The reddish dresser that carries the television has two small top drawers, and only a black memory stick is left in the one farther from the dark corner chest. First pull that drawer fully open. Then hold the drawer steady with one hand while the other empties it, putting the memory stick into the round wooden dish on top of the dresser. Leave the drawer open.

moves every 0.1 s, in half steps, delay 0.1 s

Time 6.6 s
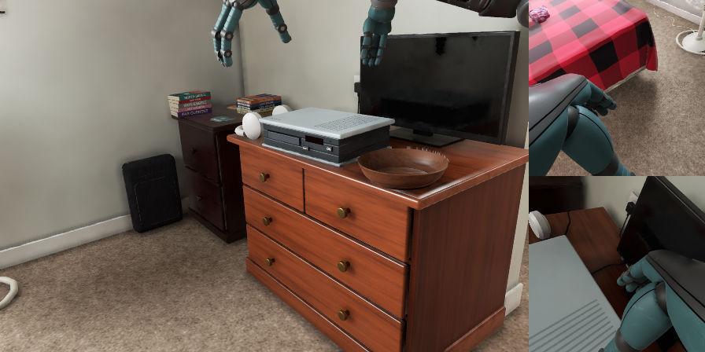C520 R567526538473595487531521593096t515488623i521606624m504606625r487607622e660498507 L496510431507594533590480538096t515512623i521394624m504394625r487393622e515481336

hold
B500503499
B500509495
B500519490
B499529485
B498538481
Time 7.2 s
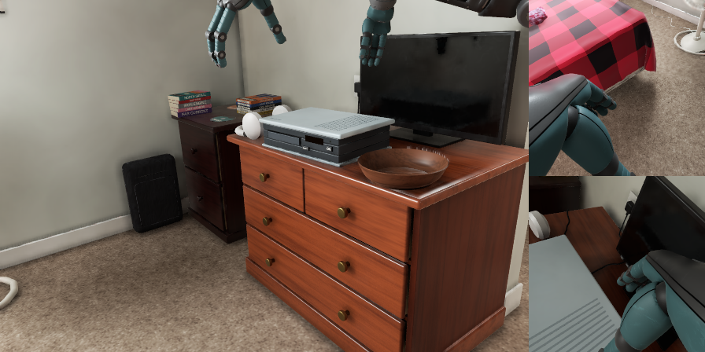C520 R565526536473595488533521592096t515488623i521606624m504606625r487607622e657498502 L492510431508594533591480536096t515512623i521394624m504394625r487393622e508481336

B498546476
B497554472
B495560469
B493564468
B491567466
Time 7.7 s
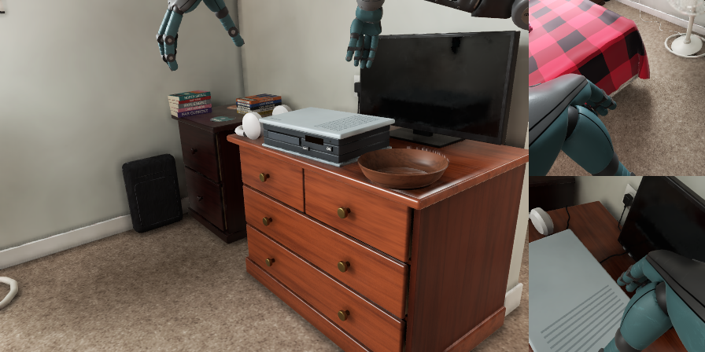C520 R555526524471595490542522588096t515488623i521606624m504606625r487607622e643498482 L471510428511594532595480526096t515512623i521394624m504394625r487393622e477481332

B490569464
B488570464
B486568465
B484565466
B484561467
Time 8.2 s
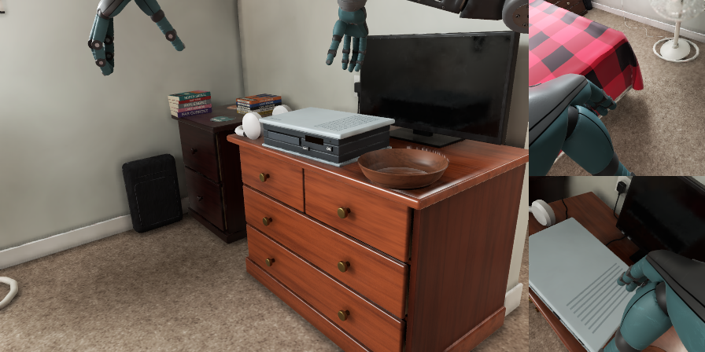C520 R542526509470595494553522582096t515488623i521606624m504606625r487607622e625498455 L447510424515594530597480513096t515512623i521394624m504394625r487393622e441481328

B484556470
B484550473
B486542477
B488534481
B490525486
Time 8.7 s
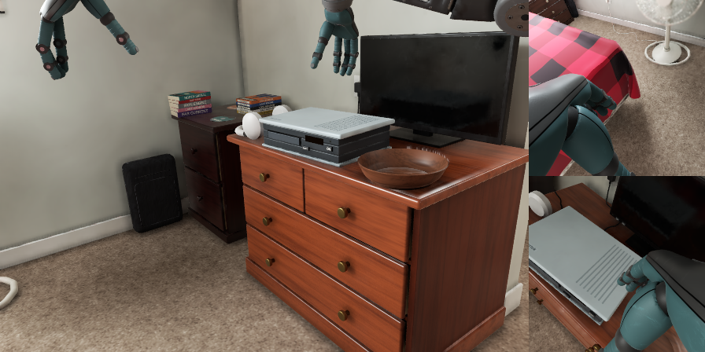C520 R534526496470595497561522576096t515488623i521606624m504606625r487607622e611498435 L431510421518594528598480504096t515512623i521394624m504394625r487393622e416481326

B493517491
B497508496
hold
hold
hold
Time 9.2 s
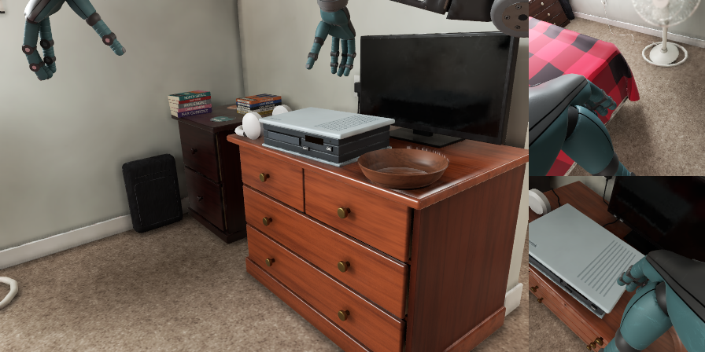C520 R533526494470595498562521575096t515488623i521606624m504606625r487607622e609498431 L429510420519594528598480502096t515512623i521394624m504394625r487393622e412481325

hold
hold
hold
hold
R500506500 L500506500
R500518500e500518500 L500518500e500518500
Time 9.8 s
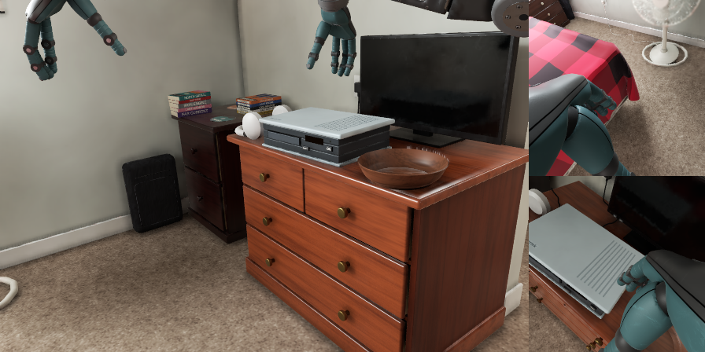C520 R533526494470595498562521575096t515488623i521606624m504606625r487607622e609498431 L429510420518594528598480502096t515512623i521394624m504394625r487393622e412481325

R500534500e500536500 L500534500e500536500
R502546499e500546500 L500546500e500546500
R500552500e500546497 L500552500e503546497
R500550500e500544497 L500550500e502544496
R500542500e500542500 L502544499e500540500
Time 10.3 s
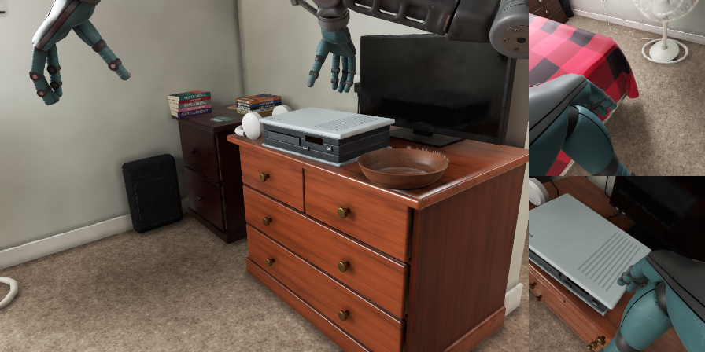C520 R533538494470595498562521575096t515488623i521606624m504606625r487607622e609509431 L429522420518594528598480502096t515512623i521394624m504394625r487393622e412492324

R500538500e501540502 L500540500e498540501
R500542500e500542500 L500542500e500542500
R500542500e500542500 L500540500e500542500
R500542500e500542500 L500542500e500542500
R500540500e500542500 L500540500e500542500
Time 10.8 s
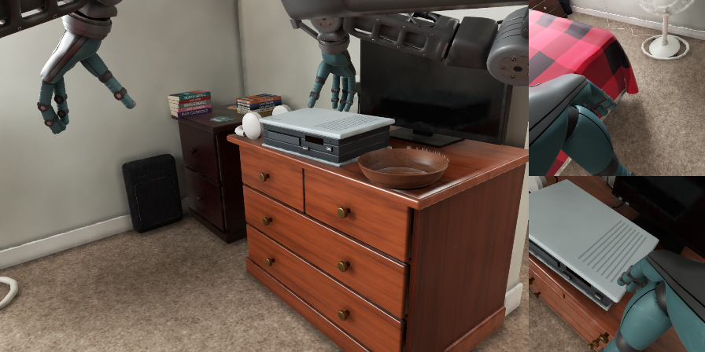C520 R533549494470595498562521575096t515488623i521606624m504606625r487607622e609520431 L429533420518594528598480502096t515512623i521394624m504394625r487393622e412503325

R500540500e500542500 L500538500e500542500
R500532500e500538503 L500532500e498540501
R500518500e498528504 L500518500e497528503
hold
hold
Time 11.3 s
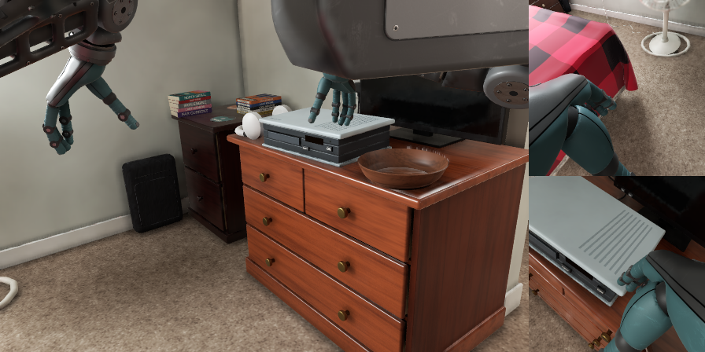C520 R533556494470595498562521575096t515488623i521606624m504606625r487607622e609528431 L429540420518594528598480502096t515512623i521394624m504394625r487393622e411511325

hold
hold
hold
L518518509502500493500t500489501i500511501m500512500r500512500
L538536521507502487500
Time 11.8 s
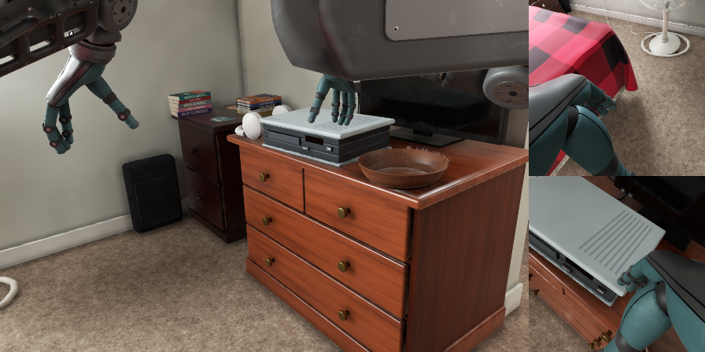C520 R533556493470595498562521575096t515488623i521606624m504606625r487607622e609528431 L430541421520594529598478502096t515510624i521397625m504396625r487396622e412511325

L556552532511502481500t500487501i500513501m500512500r500512500
L564560535512504477500t500488500i500511500m500511500r500511500
L570564539513504474500t500489501i500506501m500503500r500506500
L571566538513502474500t500496500i500502500m500504500
L574568538513502474500t500493500i500502500m500502500r500503500
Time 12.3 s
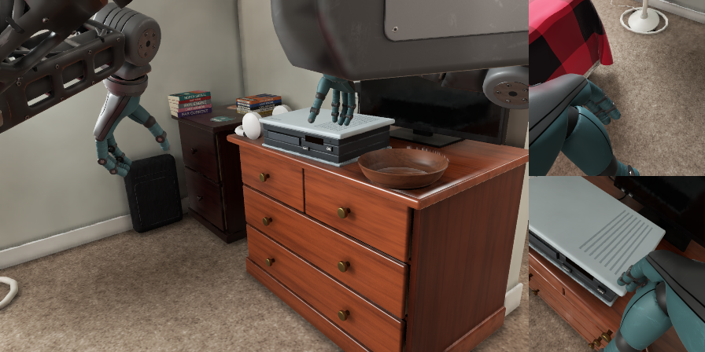C520 R533556494470595498562521575096t515488623i521606624m504606625r487607622e609528431 L448556431539584537591459497065t515492625i521412626m504410625r488411622e418523329

L574568538514504473500t501479497i500512499m500508499e539550507
L573566539514504473500t500501500i500502500m500503500r500502500e541546506
L571566540514504476500e546546506
L573568539514504476500i500495500e549546507
L574570538513502474500e551546506
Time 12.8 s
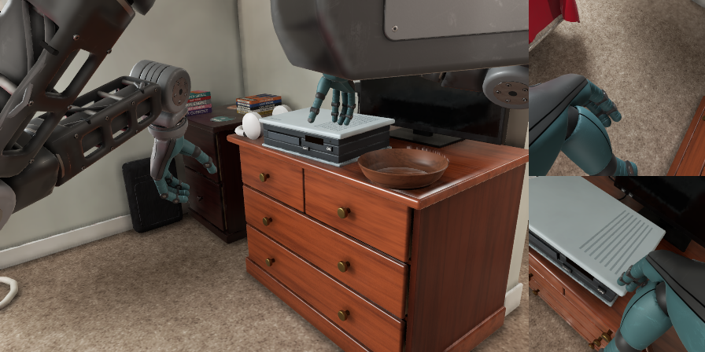C520 R533556494470595498562521575096t515488623i521606624m504606625r487607622e609528431 L468573442559567545579440487060t515491625i521415626m504415625r488414622e430536331

L571568538513502474500
L573566539513504474500
L573568539513504474500
L573570539513502474500
L573570539513502474500
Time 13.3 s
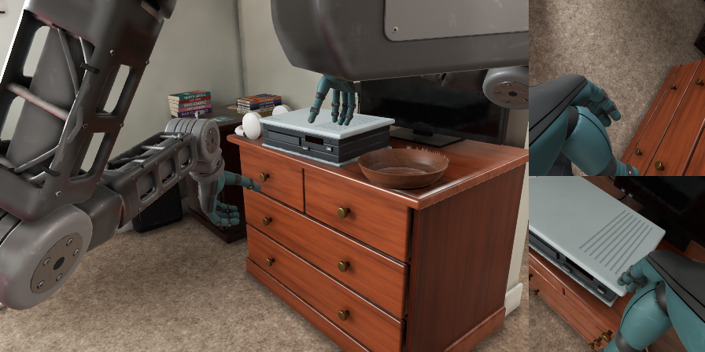C520 R533556494470595498562521575096t515488623i521606624m504606625r487607622e609528431 L489590453574546550562425477062t515492625i521415626m504415625r488414622e444546335

L573568539513502474500e547526529
L571568540514502476500
L571570540514502476500
L574568541513504474500
L575564542511504476500
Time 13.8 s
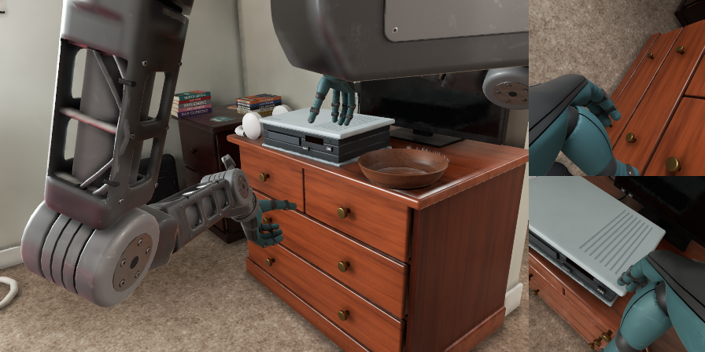C520 R533556493470595498562521575096t515488623i521606624m504606625r487607622e609528431 L510607464583521551542416466062t515492625i521415626m504415625r488414622e456552345

L576556547511502481500
L579550547507500484500
L579540547507500487500
L573532546505500491500
L561520541
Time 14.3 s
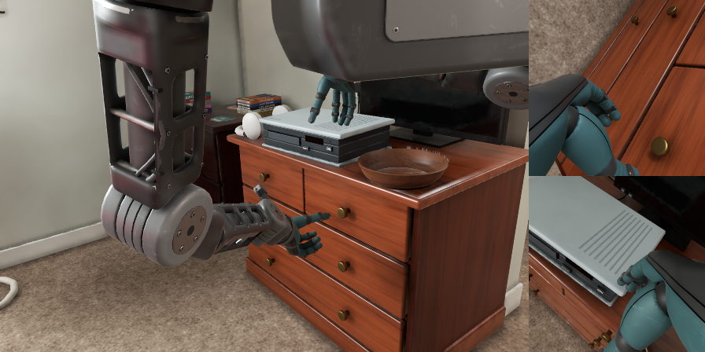C520 R533556494470595498562521575096t515488623i521606624m504606625r487607622e609528431 L531618476586504551529414458062t515492625i521415626m504415625r488414622e468552366

L549510530e539490548
L528504516e520492528
L508502507e506498511
Le501500502
hold
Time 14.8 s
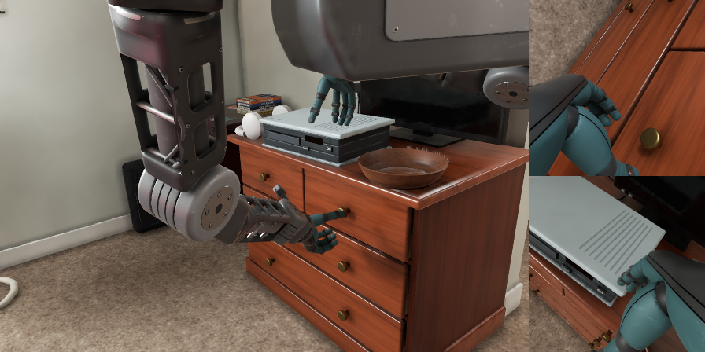C520 R533556493470595498562521575096t515488623i521606624m504606625r487607622e609528431 L538619480586504551528413459062t515492625i521415626m504415625r488414622e473551372

hold
hold
hold
L505496522t500497500i500504500m500505500r500505500
L511492542
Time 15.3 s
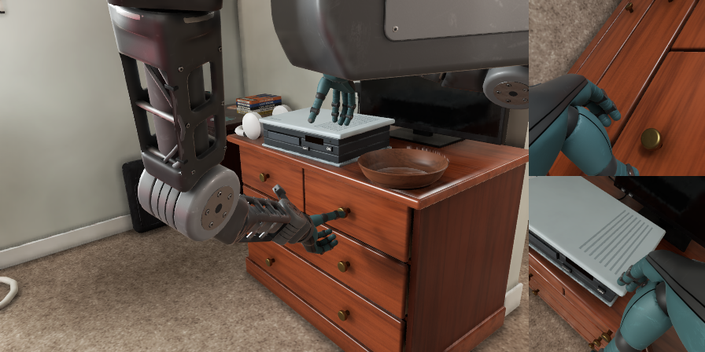C520 R533556493470595498562522575096t515488623i521606624m504606625r487607622e609528431 L538619481586504551529413459061t515492625i521416626m504416625r488415622e474550374

L522490556i500504500m500505500r500505500
L528494554t500497500i500504500m500505500r500505500
L531498539t500497500i500505500m500505500r500505500
L526502523t500496500i500505500m500505500r500505500e534480536
L516502510t500496500i500506500m500505500r500505500e516486523
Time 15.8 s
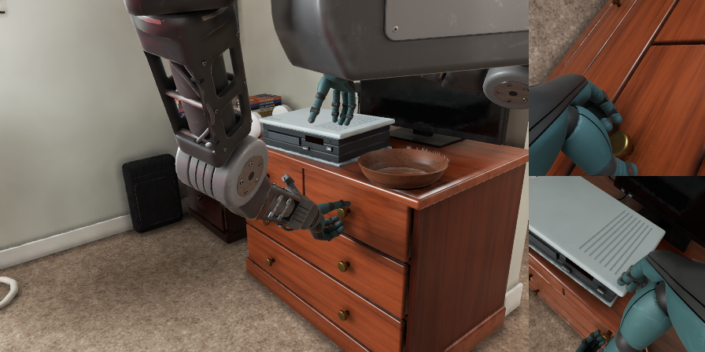C520 R533556494470595498562521575096t515488623i521606624m504606625r487607622e609528431 L545617493586503551528413458048t515487625i521423626m504424625r488423622e485545386

L505500506t500496500i500506500m500505500r500505500e506492513
Lt500495500i500506500m500505500r500505500e501496507
L501502502t500495500i500506500m500505500r500505500
L503502500t500495500i500506500m500505500r500505500
L504500502t500494500i500506500m500505500r500505500e499498506
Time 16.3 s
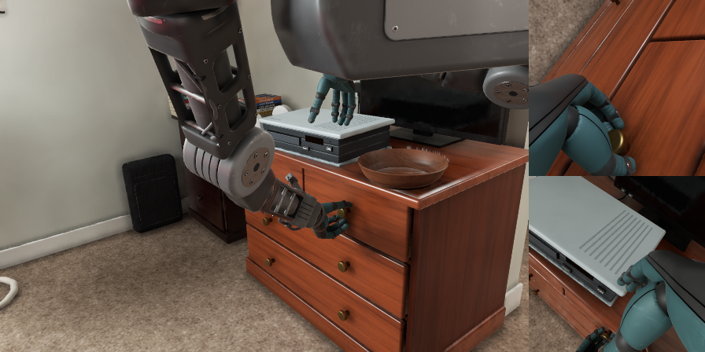C520 R533556493470595498562521575096t515488623i521606624m504606625r487607622e609528431 L546617494586504551528414459034t515481625i521432626m504432625r488431622e486543388

Lt500494500i500506500m500505500r500505500e497498505
Lt499493500i500507500m500505500r500505500
Lt500493500i500507500m500505500r500505500
Lt500492500i500507500m500505500r500505500
Lt500496499i500507500m500505500r500505500
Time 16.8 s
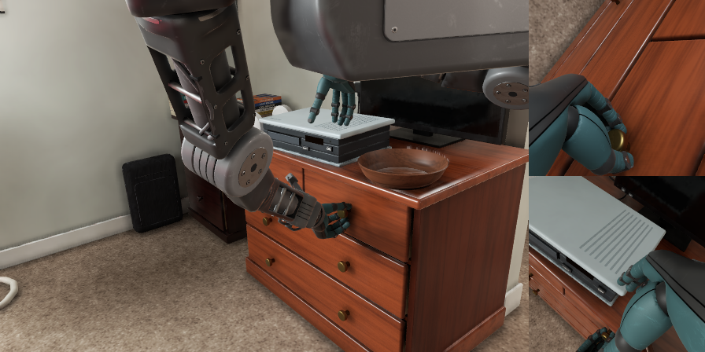C520 R533556493470595498562522575096t515488623i521606624m504606625r487607622e609528431 L546617493586504551528413458020t515476626i521442626m504440626r488438622e485543389

Lm500505500r500505500
Li500502499m500505500r500505500
Lm500506500r500505500
L501498502t500495499i500502499m500503500r500507500
R503500497501494502500 L492498496t502480495i499514496m500503498r500507500
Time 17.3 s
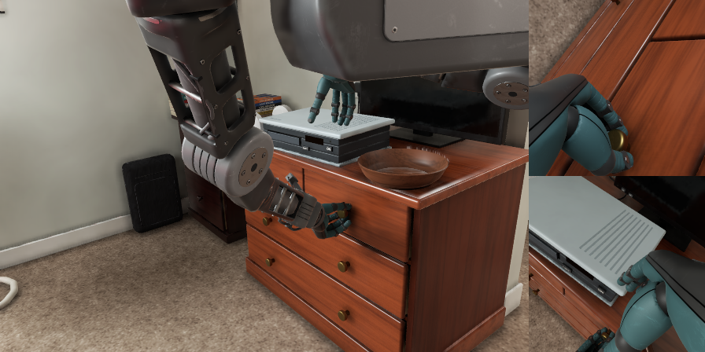C520 R533556493470595498562521575096t515488623i521606624m504606625r487607622e609528431 L546617493586504551528413459015t515475625i521443626m504447626r488446622e485543389

R507500492505488503500 L480498488t504465487i498522491m500506495e458506490
R509500485507484505500 L463500476t506456479i497529485m501510493e435508483
R507502479508482507500 L442504462500500500500t505460481i496531484e420508474
R505504478508480507500 L423504452t505460480i495531484m501512493r500502500e406508466
R505504478508478507500 L414502444i496529485e399504458
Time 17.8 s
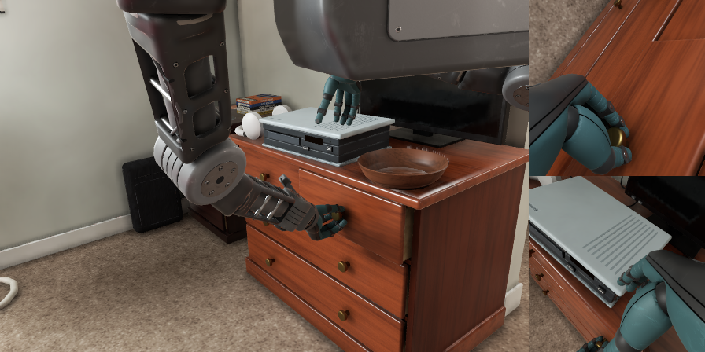C520 R536556490466594499550519585096t515488623i521606624m504606625r487607622e618530428 L539617488586503551528413458010t515471624i523445626m505447625r488452622e470545385

R508506478509476508500 L407502439i496529486m500513493e400502449
R508506478509476508500 L403502437
R510508477509478508500 L403502434
R508508478509478508500 L402502432
R508510478509476508500 L405500433
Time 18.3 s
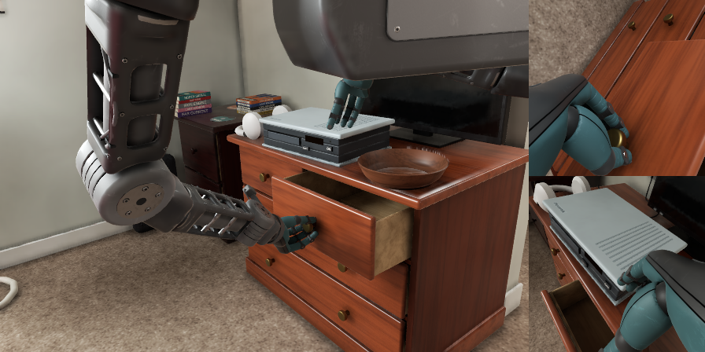C520 R538557485460592500530513595096t515488623i521606624m504606625r487607622e631531422 L517617474586503551528414458011t515472624i522446626m508446625r488453622e450545371

R510510477509476508500 L405502433t507457480
R511512478509476508500 L408502433
R511512478508478507500 L408502433
R508514478508478507500 L408502433m497515491
R508516478509476508500 L408502433
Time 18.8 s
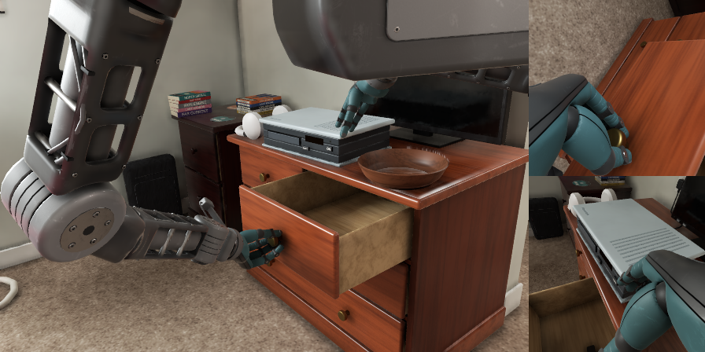C520 R542560480455589498508506599096t515488623i521606624m504606625r487607622e643530415 L496617460586503551528414458011t515472624i522445626m508445626r488453622e441545351

R511518478509476508500 L413502436
R511518478509478508500 L422500442
R510518477509478508500 L433500449t507458480m496517491e477484459
R510520477509476508500 L444500455e479484468
R511522478509476508500 L457502465e487490474
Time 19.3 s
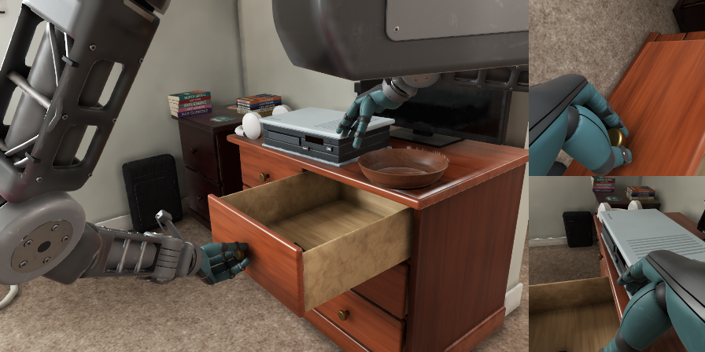C520 R544564475449586495486497599096t515488623i521606624m504606625r487607622e653526409 L479617449586503551528414458011t515471624i522445627m505446625r488453622e436541339

R512520480508478507500 L470502473t508459480i497529485m500514492e495494481
R509520480506480508500 L483502483t506458479m501511493e497498490
R505518481506482508500 L489502486497500500500e499498496
R501518482505486506500 L492504491m503509495
R503512488504490502500 L496504495
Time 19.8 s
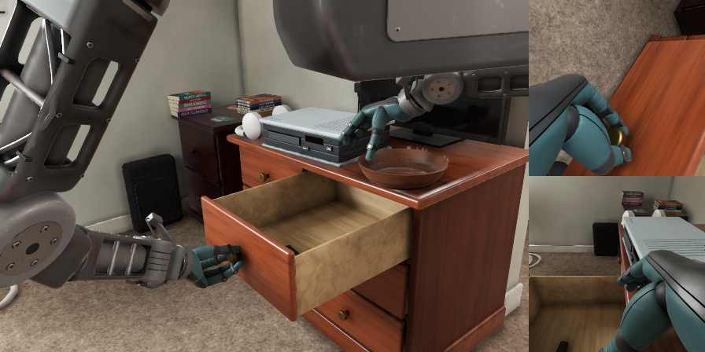C520 R547569471445583492469489595096t515488623i521606624m504606625r487607622e660521406 L477617448586503552528413459010t515470624i522443627m504447625r488453622e435541338

R501508492501494502500
hold
Lm500512493
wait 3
R497500497
hold
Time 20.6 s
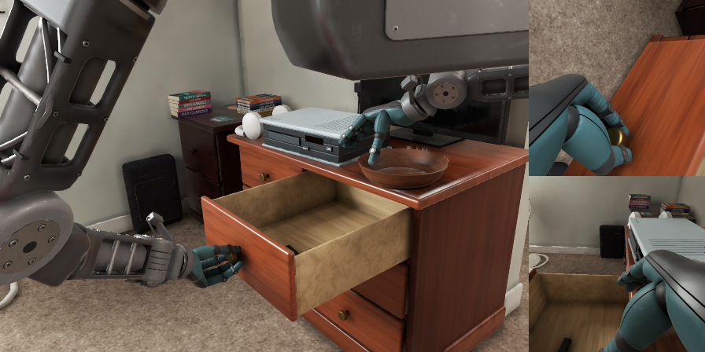C520 R547570470445583491467488594096t515488623i521606624m504606625r487607622e660520406 L477617448586504552529413459010t515471624i523444627m505446625r488453622e435541339

R497502497
hold
hold
hold
R490504500503492497500t500511501i500489501m500488500r500488500
R480508501506482495500
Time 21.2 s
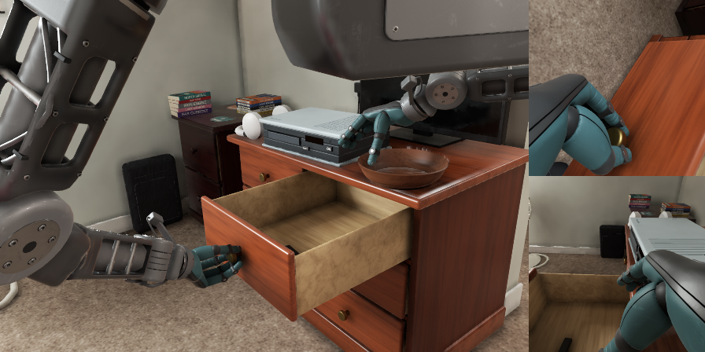C520 R547570470445583491467488593096t515488623i521605624m504606625r487606622e660520407 L477617448586504552529413459011t515471624i523444627m505446625r488453622e435541339

R470510501509474492500t500513501i500487500m500488500r500489500
R464514500509470492500t500512500i500489500m500488500r500489500
R462518500511468491500t500512500i500489500m500488500r500488500
R463518502511468491500t500504500i500498500m500499500r500493500
R464520500511468491500t500511500i500494500m500498500r500495500e469482548
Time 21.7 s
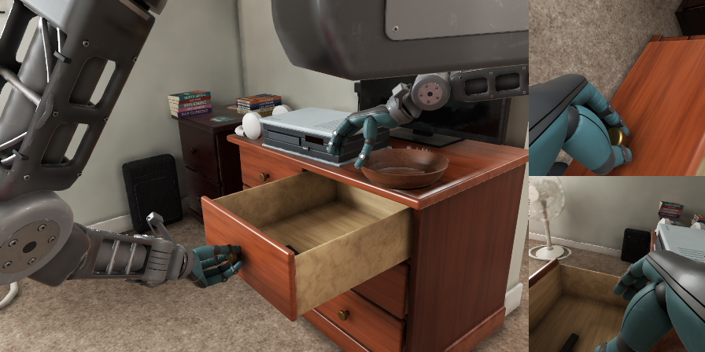C520 R539574470454588486443483580061t515508624i521585625m504585625r488586622e653518417 L477617448586504551529414459011t515471624i523444627m505446625r488453622e435541339

R464520500511468491500t500502500i500498500m500499500r500498500
R464522500511466491500t500511499i500493499m500494499
R464524500512466493500t500501500i500498500m500499500
R466526502514466492500t500498500i500501500m500498500
R467530501512468490500t500495500
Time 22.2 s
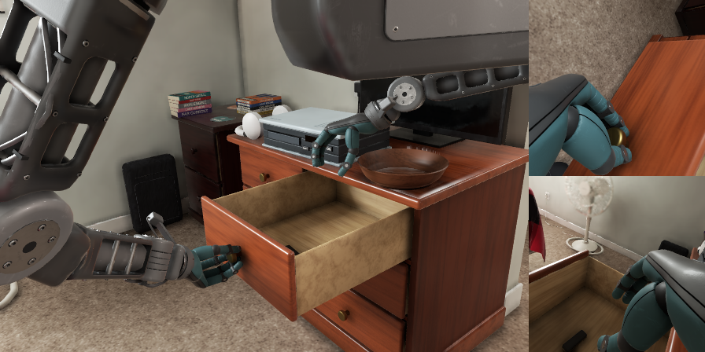C520 R530580471466592483420481558051t515516624i521580625m504583625r488583622e643515428 L477617448586504551529413459011t515471624i523444627m505446625r488453622e435541339

R467532501512468490500
R468534498512466490500
R469536499511466491500t500499500 Lt506458479m500513492
R469538499511466491500
R469540499512468490500
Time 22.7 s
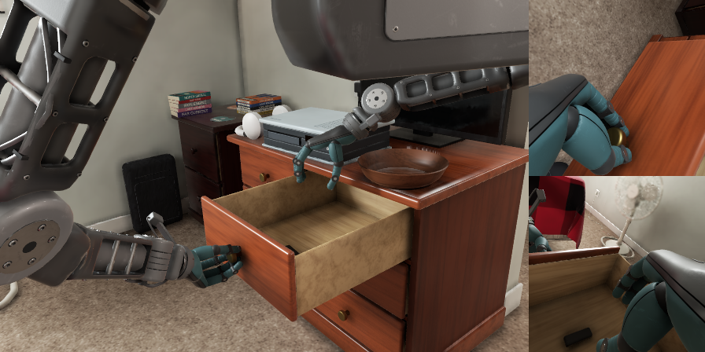C520 R522589471479597485406484529056t515512624i521582625m504582625r488583622e629519433 L477617448586504552529413459011t516471624i523444627m508445626r488453622e435541339

R469542499512468490500 Li496529486m496516490
R472546500512466490500
R473548498512466490500
R475552497511468491500 L497502493
R475556497511468491500 Lt507458479m499515492
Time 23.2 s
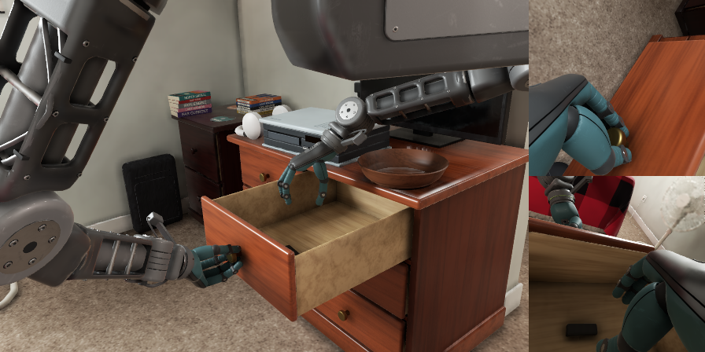C520 R515601472491599491400491497056t515511624i521582625m504582625r488583622e612523434 L477617448586504552529414459011t515471624i522444627m506446625r488453622e435541339

R478558498511468491500
R479556496512470493500
R485548497511476494500
R489536496508482494500
R494520499505490496500
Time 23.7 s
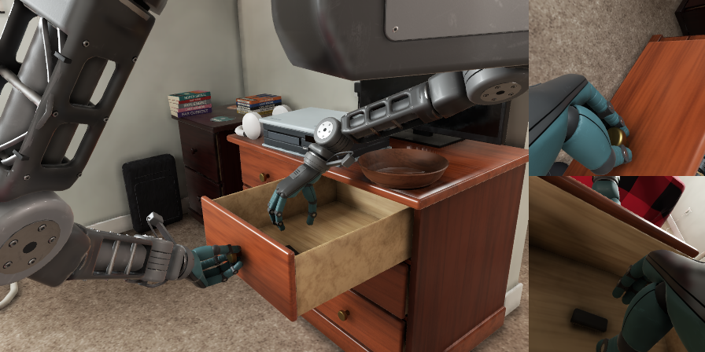C520 R510614472499600499404499471056t515511624i521582625m504582625r488583622e594526432 L477617448586504552529414459011t516471624i523444627m507445625r488453622e435541339

R497508500502496499500
hold
hold
R493522488503502500500t500505500i500495500m500495500r500495500
R487544477506502501500
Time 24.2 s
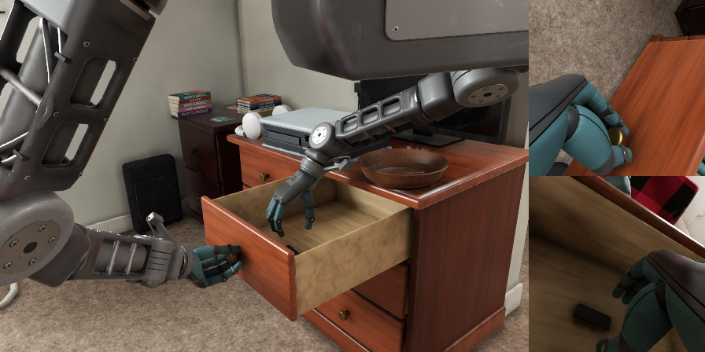C520 R510616472500600500405500468056t515511624i521582625m504582625r488583622e592527431 L477617448586504552529414459011t516471624i523444627m507445625r488453622e435541338

R486556476504500502500t500505500i500495500m500495500r500495500
R492552486504500502500t500504500i500495500m500495500r500495500
R495540494t500499500i500499500m500499500
R499528496t500506500i500497500m500498500
Rt500502500i500499500
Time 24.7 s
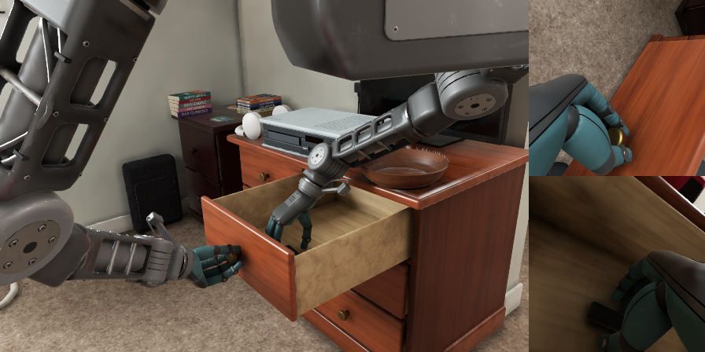C520 R508629468499600504405500469044t515517624i521576625m504575625r488575622e582530425 L477617448586504552529414459011t516471624i523444627m507445625r488453622e435541339

R502508496t500508499i500496500m500497499 Lt508458479i496529486m498516490
Rt501515497i499492499m500495499
Rt501515497i499491499m500495499
Rt500501501i500496501m500496501r500495500 Lm499515492
R506504498t499497502i500497501m500497501
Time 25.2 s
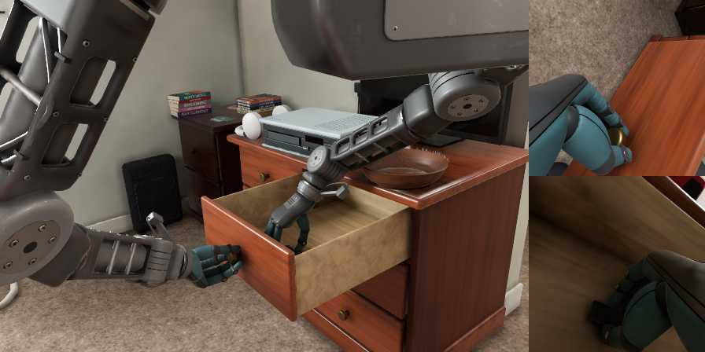C520 R507629468498600503405499469023t516532622i520569625m504570624r488574622e581530425 L477617448586504552529414459011t516471624i522444627m506446625r488453622e435541338

R506500498t499497502i501497501m500496501r500495500
Rt500502501i500495500m500495500r500495500 Li496528486m498517490
Rt500503501i500493500m500495500r500495500
Rt500504500i500493500m500495500r500495500
Rt500501500i500493500m500494500r500494500 Lm501508496
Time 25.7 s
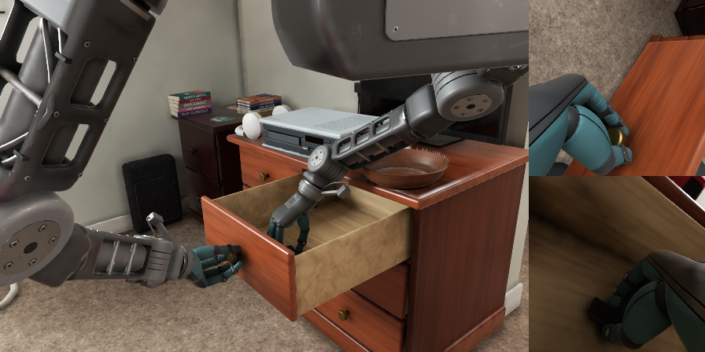C520 R507629468499600504405500469020t515529625i521565626m504564626r488566622e582530425 L477617448586504552529414458009t516470624i522444627m503449624r488453622e435541338

R503502497t500503499i500497499m500499499r500492500 Lm502506497
Rt500509498i500495498m500499499
Rt501516495i500494497m500499498r500497499
Rt501518494i500492497m500496498r500497499 Li496529486m502509494
R499498498t501517495
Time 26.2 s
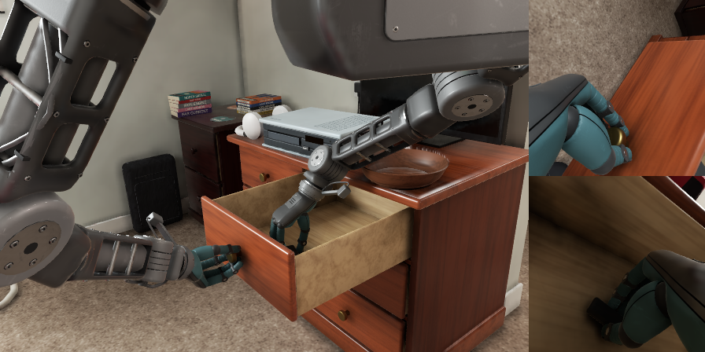C520 R508629468499600504405500469018t516530625i521563626m504563625r487560622e583530425 L477617448585503552529414459010t516470624i522443627m503448625r488453622e435541338

R499482498i499490497e523492515
R497460500t500515496e547488526 L496502495t507459479m500512493
R497436500e566482534
R497422497498500501500e567474536
R500418497 Lm503506497
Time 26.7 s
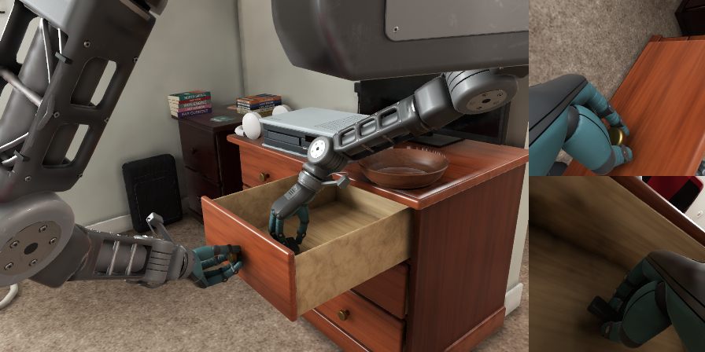C520 R508619468499600504405501469017t516531625i521563625m504562625r487560622e595527432 L477617447585503552528413459009t516470624i523444627m501449624r488453622e435541338

R500426497
R497456497 Lt506459479m503508495
R497484497t499515495m500497499r501497499 Lm502510494
hold
hold
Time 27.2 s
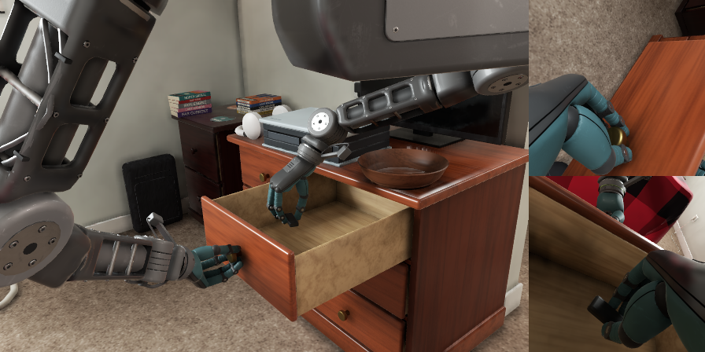C520 R508606468499600504405500469017t516531625i521563625m504562625r487560622e601523435 L477617447585503552528413459010t516470624i523443627m503447625r488453622e435541338

hold
hold
R504478499509502508500 Lm502511493
R512452498518502516500
R522436498522502521500
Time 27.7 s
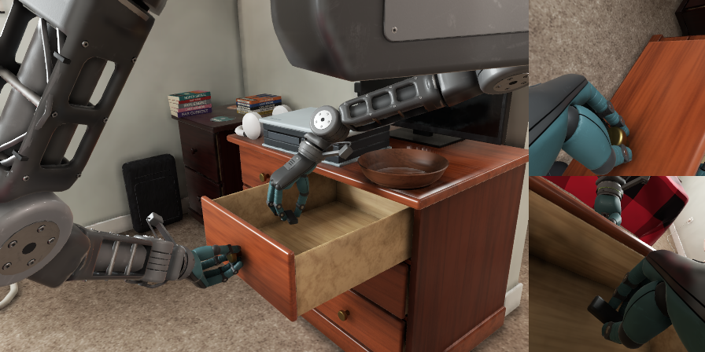C520 R509601468494599510405497470017t516531624i521563625m504562625r488560622e609522436 L477617447585503552528413459010t516470624i523444627m505447625r488453622e435541338

R522428495524502524500t498515496e592478500
R523424494527504527500e592474496 Lm500513492
R528422493528504526500
R536422494528504526500
R543422496527504524500
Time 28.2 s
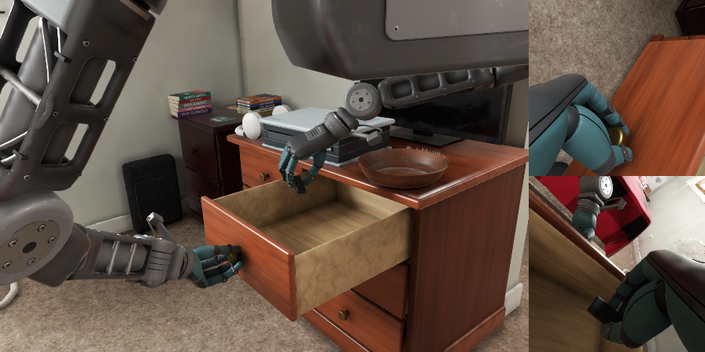C520 R516581469472590535406483470017t515530625i521563625m504562625r488560622e633516434 L477617447586504552529413459010t516470624i523444627m505447625r488453622e435541338

R560426501526506520500
R574430502525508516500
R591446504519508508500
R599464508511508501500i500491498r500496498
R604482511502510493500
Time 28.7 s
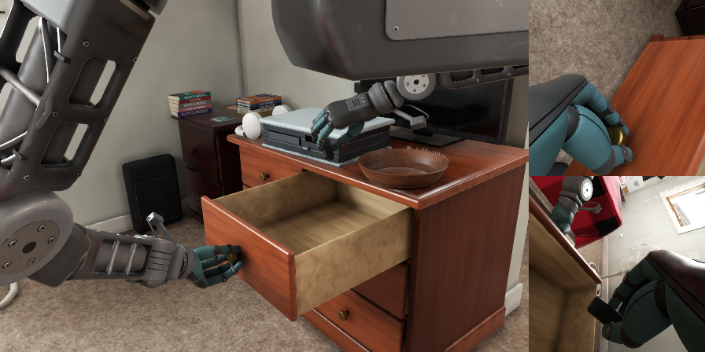C520 R537564471466577554406478473017t515530625i521563626m504562625r488560622e656508422 L477617447586504552529414459010t516470624i523444627m505447625r488453622e435541339

R604496511494510487500
R601506511485510484500
R595514513475510482500
R580516513469510481500
R563518511468508482500
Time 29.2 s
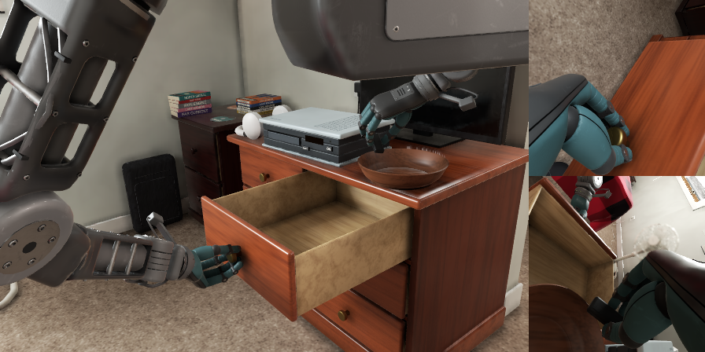C520 R563566474483589543402489484017t515530625i521563626m504562625r487559622e667496416 L477617447586504552529414459010t516470624i523444627m505447625r488453622e435541338

R547520511465506485500
R539520510463506486500
R529520507466506486500
R525520506467504488500
R518518506472504491500
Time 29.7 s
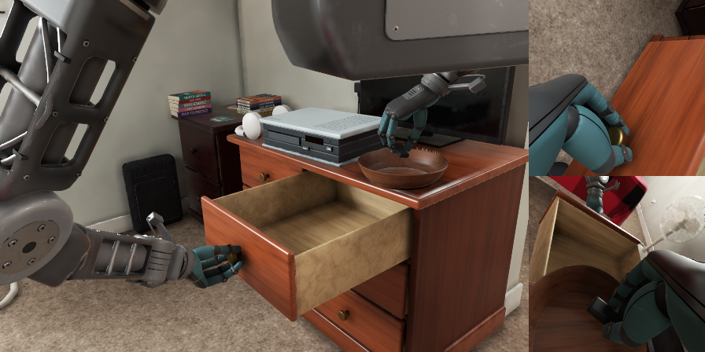C520 R574571475496599513400497491017t515530625i521563626m504562625r487559622e665496419 L477617447586504552529414459010t516470624i523444627m505447625r488453622e435541339

R511512504479502493500
R506508501488502494500
hold
Rt497515495r501497499
hold
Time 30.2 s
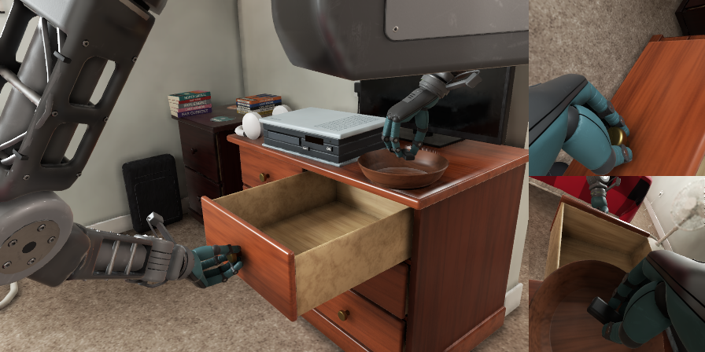C520 R576573476500600503400500492017t515530625i521563626m504562625r487560622e662497422 L477617447586504552529414459010t516470624i523444627m505447625r488453622e435541339

R499504498
R491524502
R487544506
R487552503
R494550502
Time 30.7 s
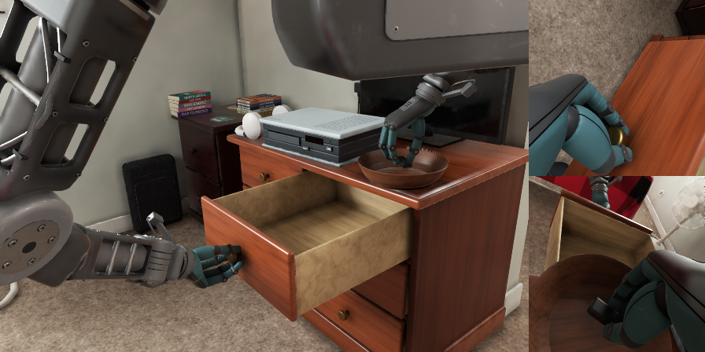C520 R574581477500600503400500492017t514530625i521562626m504562625r488560622e659501423 L477617447586504552529414459010t516470624i523444627m505447625r488453622e435541338

R497540500
R497526500t499516495i500492497
R499512498
R500508497 Lt505459480
R500508497
hold
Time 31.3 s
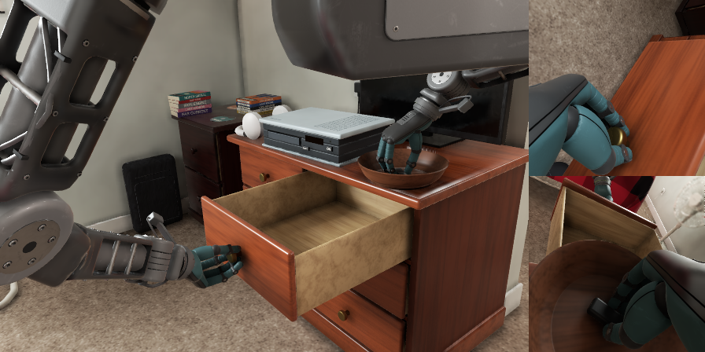C520 R573586477500600504400500492017t514530625i521562625m504562625r488560622e657503424 L477617447586504552529414459010t516470624i523444627m505447625r488453622e435541338

Rt500512497i500495499m500498500r500498499
R500504497t500504499i500498500m500499500r500499500e500496503
R500502497t500499500i500501500m500501500r500501500e501492504
R500502497t500497500i500503500m500503500r500503500
Rt500495500i500506500m500506500r500505500
Rt500484499i500518500m500516500r500515500
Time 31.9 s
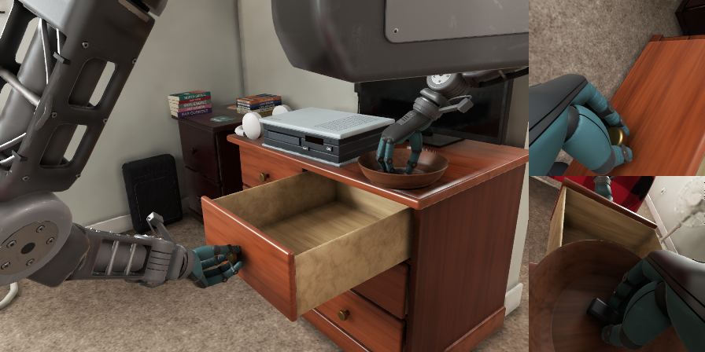C520 R573586477500600503400500492023t515526625i521564625m504565625r488563622e658502424 L477617447586504552529414459010t516470624i523444627m505447625r488453622e435541338

Rt500470498i499532499m500526500r500528500
Rt500473499i499538497m500523501
Rt500485500i499532495m500516500r500516500
R499500498t500497501i500508499m500508500r500508499
R499498498t500497500i501497502m500510499r500509500 Lt503468487i496522490m500510494
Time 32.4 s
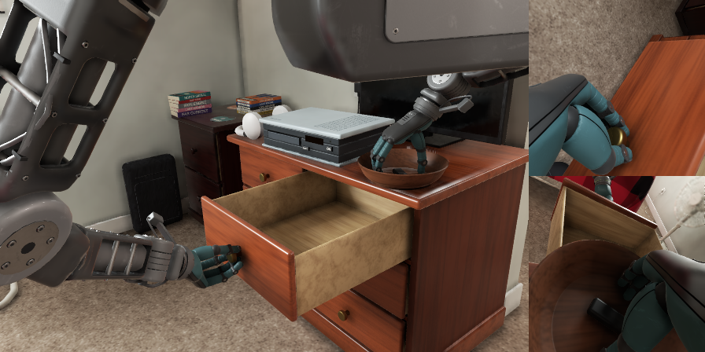C520 R573586477500600503400500492087t515498624i520606622m504593625r488592622e658502424 L477617447586504552529414459010t516470624i523444627m505447625r488453622e435541338

R499486498t501490499i501497503m501517499r500514500 Lt501488497i498508497m500503498
R499468498501500502500m500512500r500511500 Lt500501500i500499500m500499500r500499500
R497452497504500502500i500504500m500506500r500507499 Lt500503500i499497500m500497500r500496500
R497440493507500502500 Lt500505499i500495500m500495500r500494500
R496428488514500504500 Lt500514499i501481498m500482500r499478501
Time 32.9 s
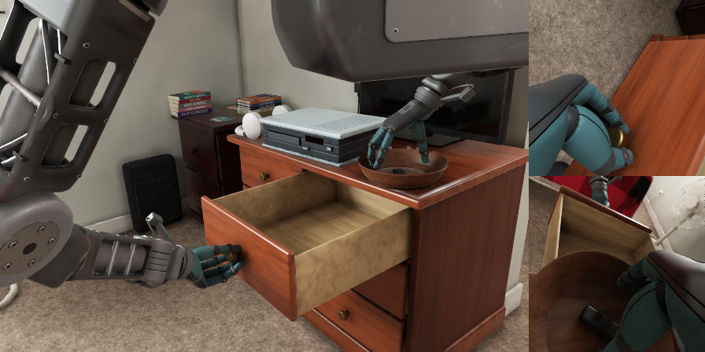C520 R573576476499600506400499492096t515488623i521605625m504607625r488606621e661498422 L477617447586504551528413459018t516474624i523440627m505444625r488450622e435541338

R495422484522500505500 Lt499527499i498470497m500468500r499466501
R494430479526500507500 Lt499532500i498463497m500465499r500462500
R492440481528500509500 Lt499527499i498469498m499468500r501467500
R492450481528498509500 Li499483499m499478499r501479499
R492456481529498507500 L497500500t500505499m499488500r500486499
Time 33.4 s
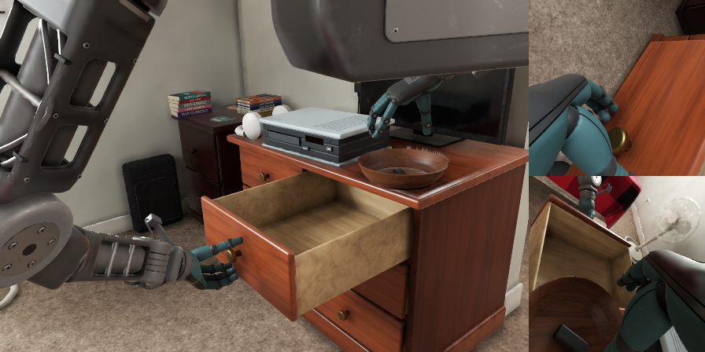C520 R571559473493595529400495492096t515488623i521604625m504607625r488607621e670491414 L477617447586503551528413459096t515512623i522395624m504398626r487402623e435541338

R491460479530500509500 L487500493i499499500r500492498
R491462479529500510500 L475498484r500495499
R494468479526500507500 L459498474
R495472484523500507500 L448498470
R493476488521500507500 L442498467
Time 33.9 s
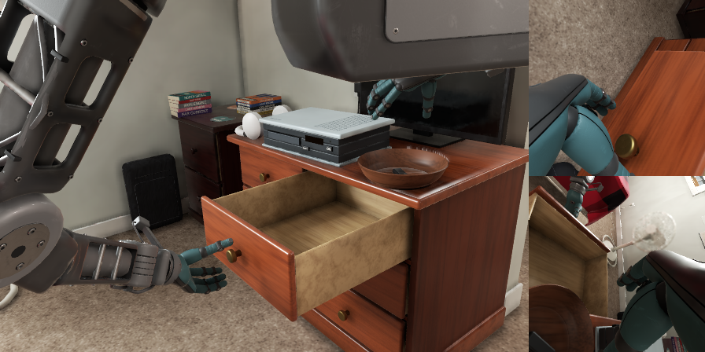C520 R569549469486584552401490490096t515488623i521604625m504607625r488607621e676487406 L469617442586503551528413459096t515512623i521394624m504394625r487393622e434540334

R495482491515500503500 L444496465
R498490494507500502500 L451496470
L461498477
R501500502500500500500 L480500488
R501500502
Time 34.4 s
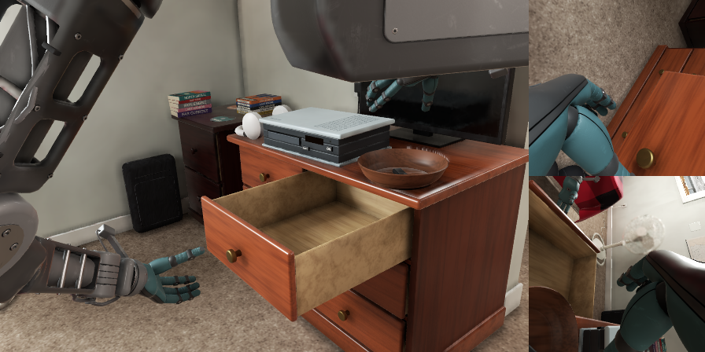C520 R568546467485580558401489489096t515488623i521604625m504607625r488607621e677486404 L458616435586503551528413459096t515512623i521394624m504394625r487393622e432537329

hold
hold
L498500501
hold
hold
R501500502
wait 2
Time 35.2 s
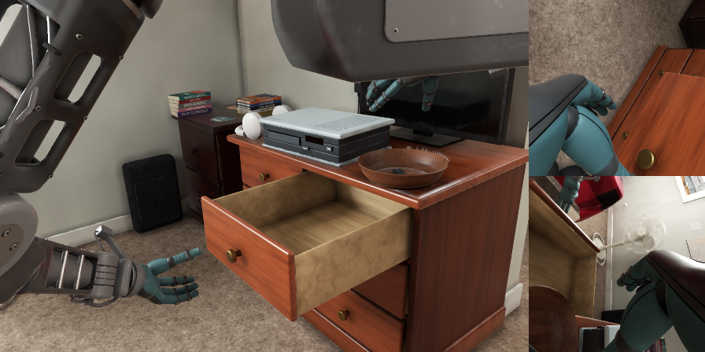C520 R569546468485580558401489489096t515488623i521604625m504607625r488607621e677486404 L457616435586503551528413459096t515512623i521394624m504394625r487393622e432537329

hold
hold
hold
hold
hold
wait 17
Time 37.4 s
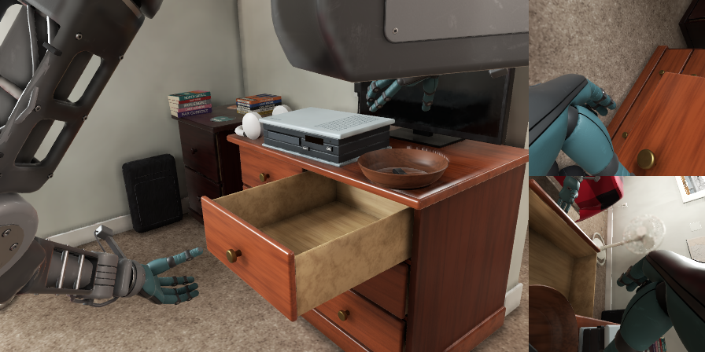C520 R569546468485580558401489489096t515488623i521604625m504607625r488607621e677486404 L457616435586503551528413458096t515512623i521394624m504394625r487393622e432537329

hold
hold
hold
hold
hold
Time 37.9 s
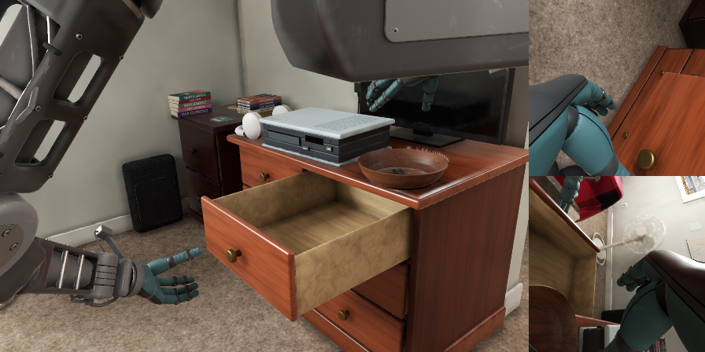C520 R569546468485580558401489489096t515488623i521604625m504607625r488607621e677486404 L457616435586503551528413458096t515512623i521394624m504394625r487393622e432537329

hold
hold
hold
hold
hold
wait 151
done
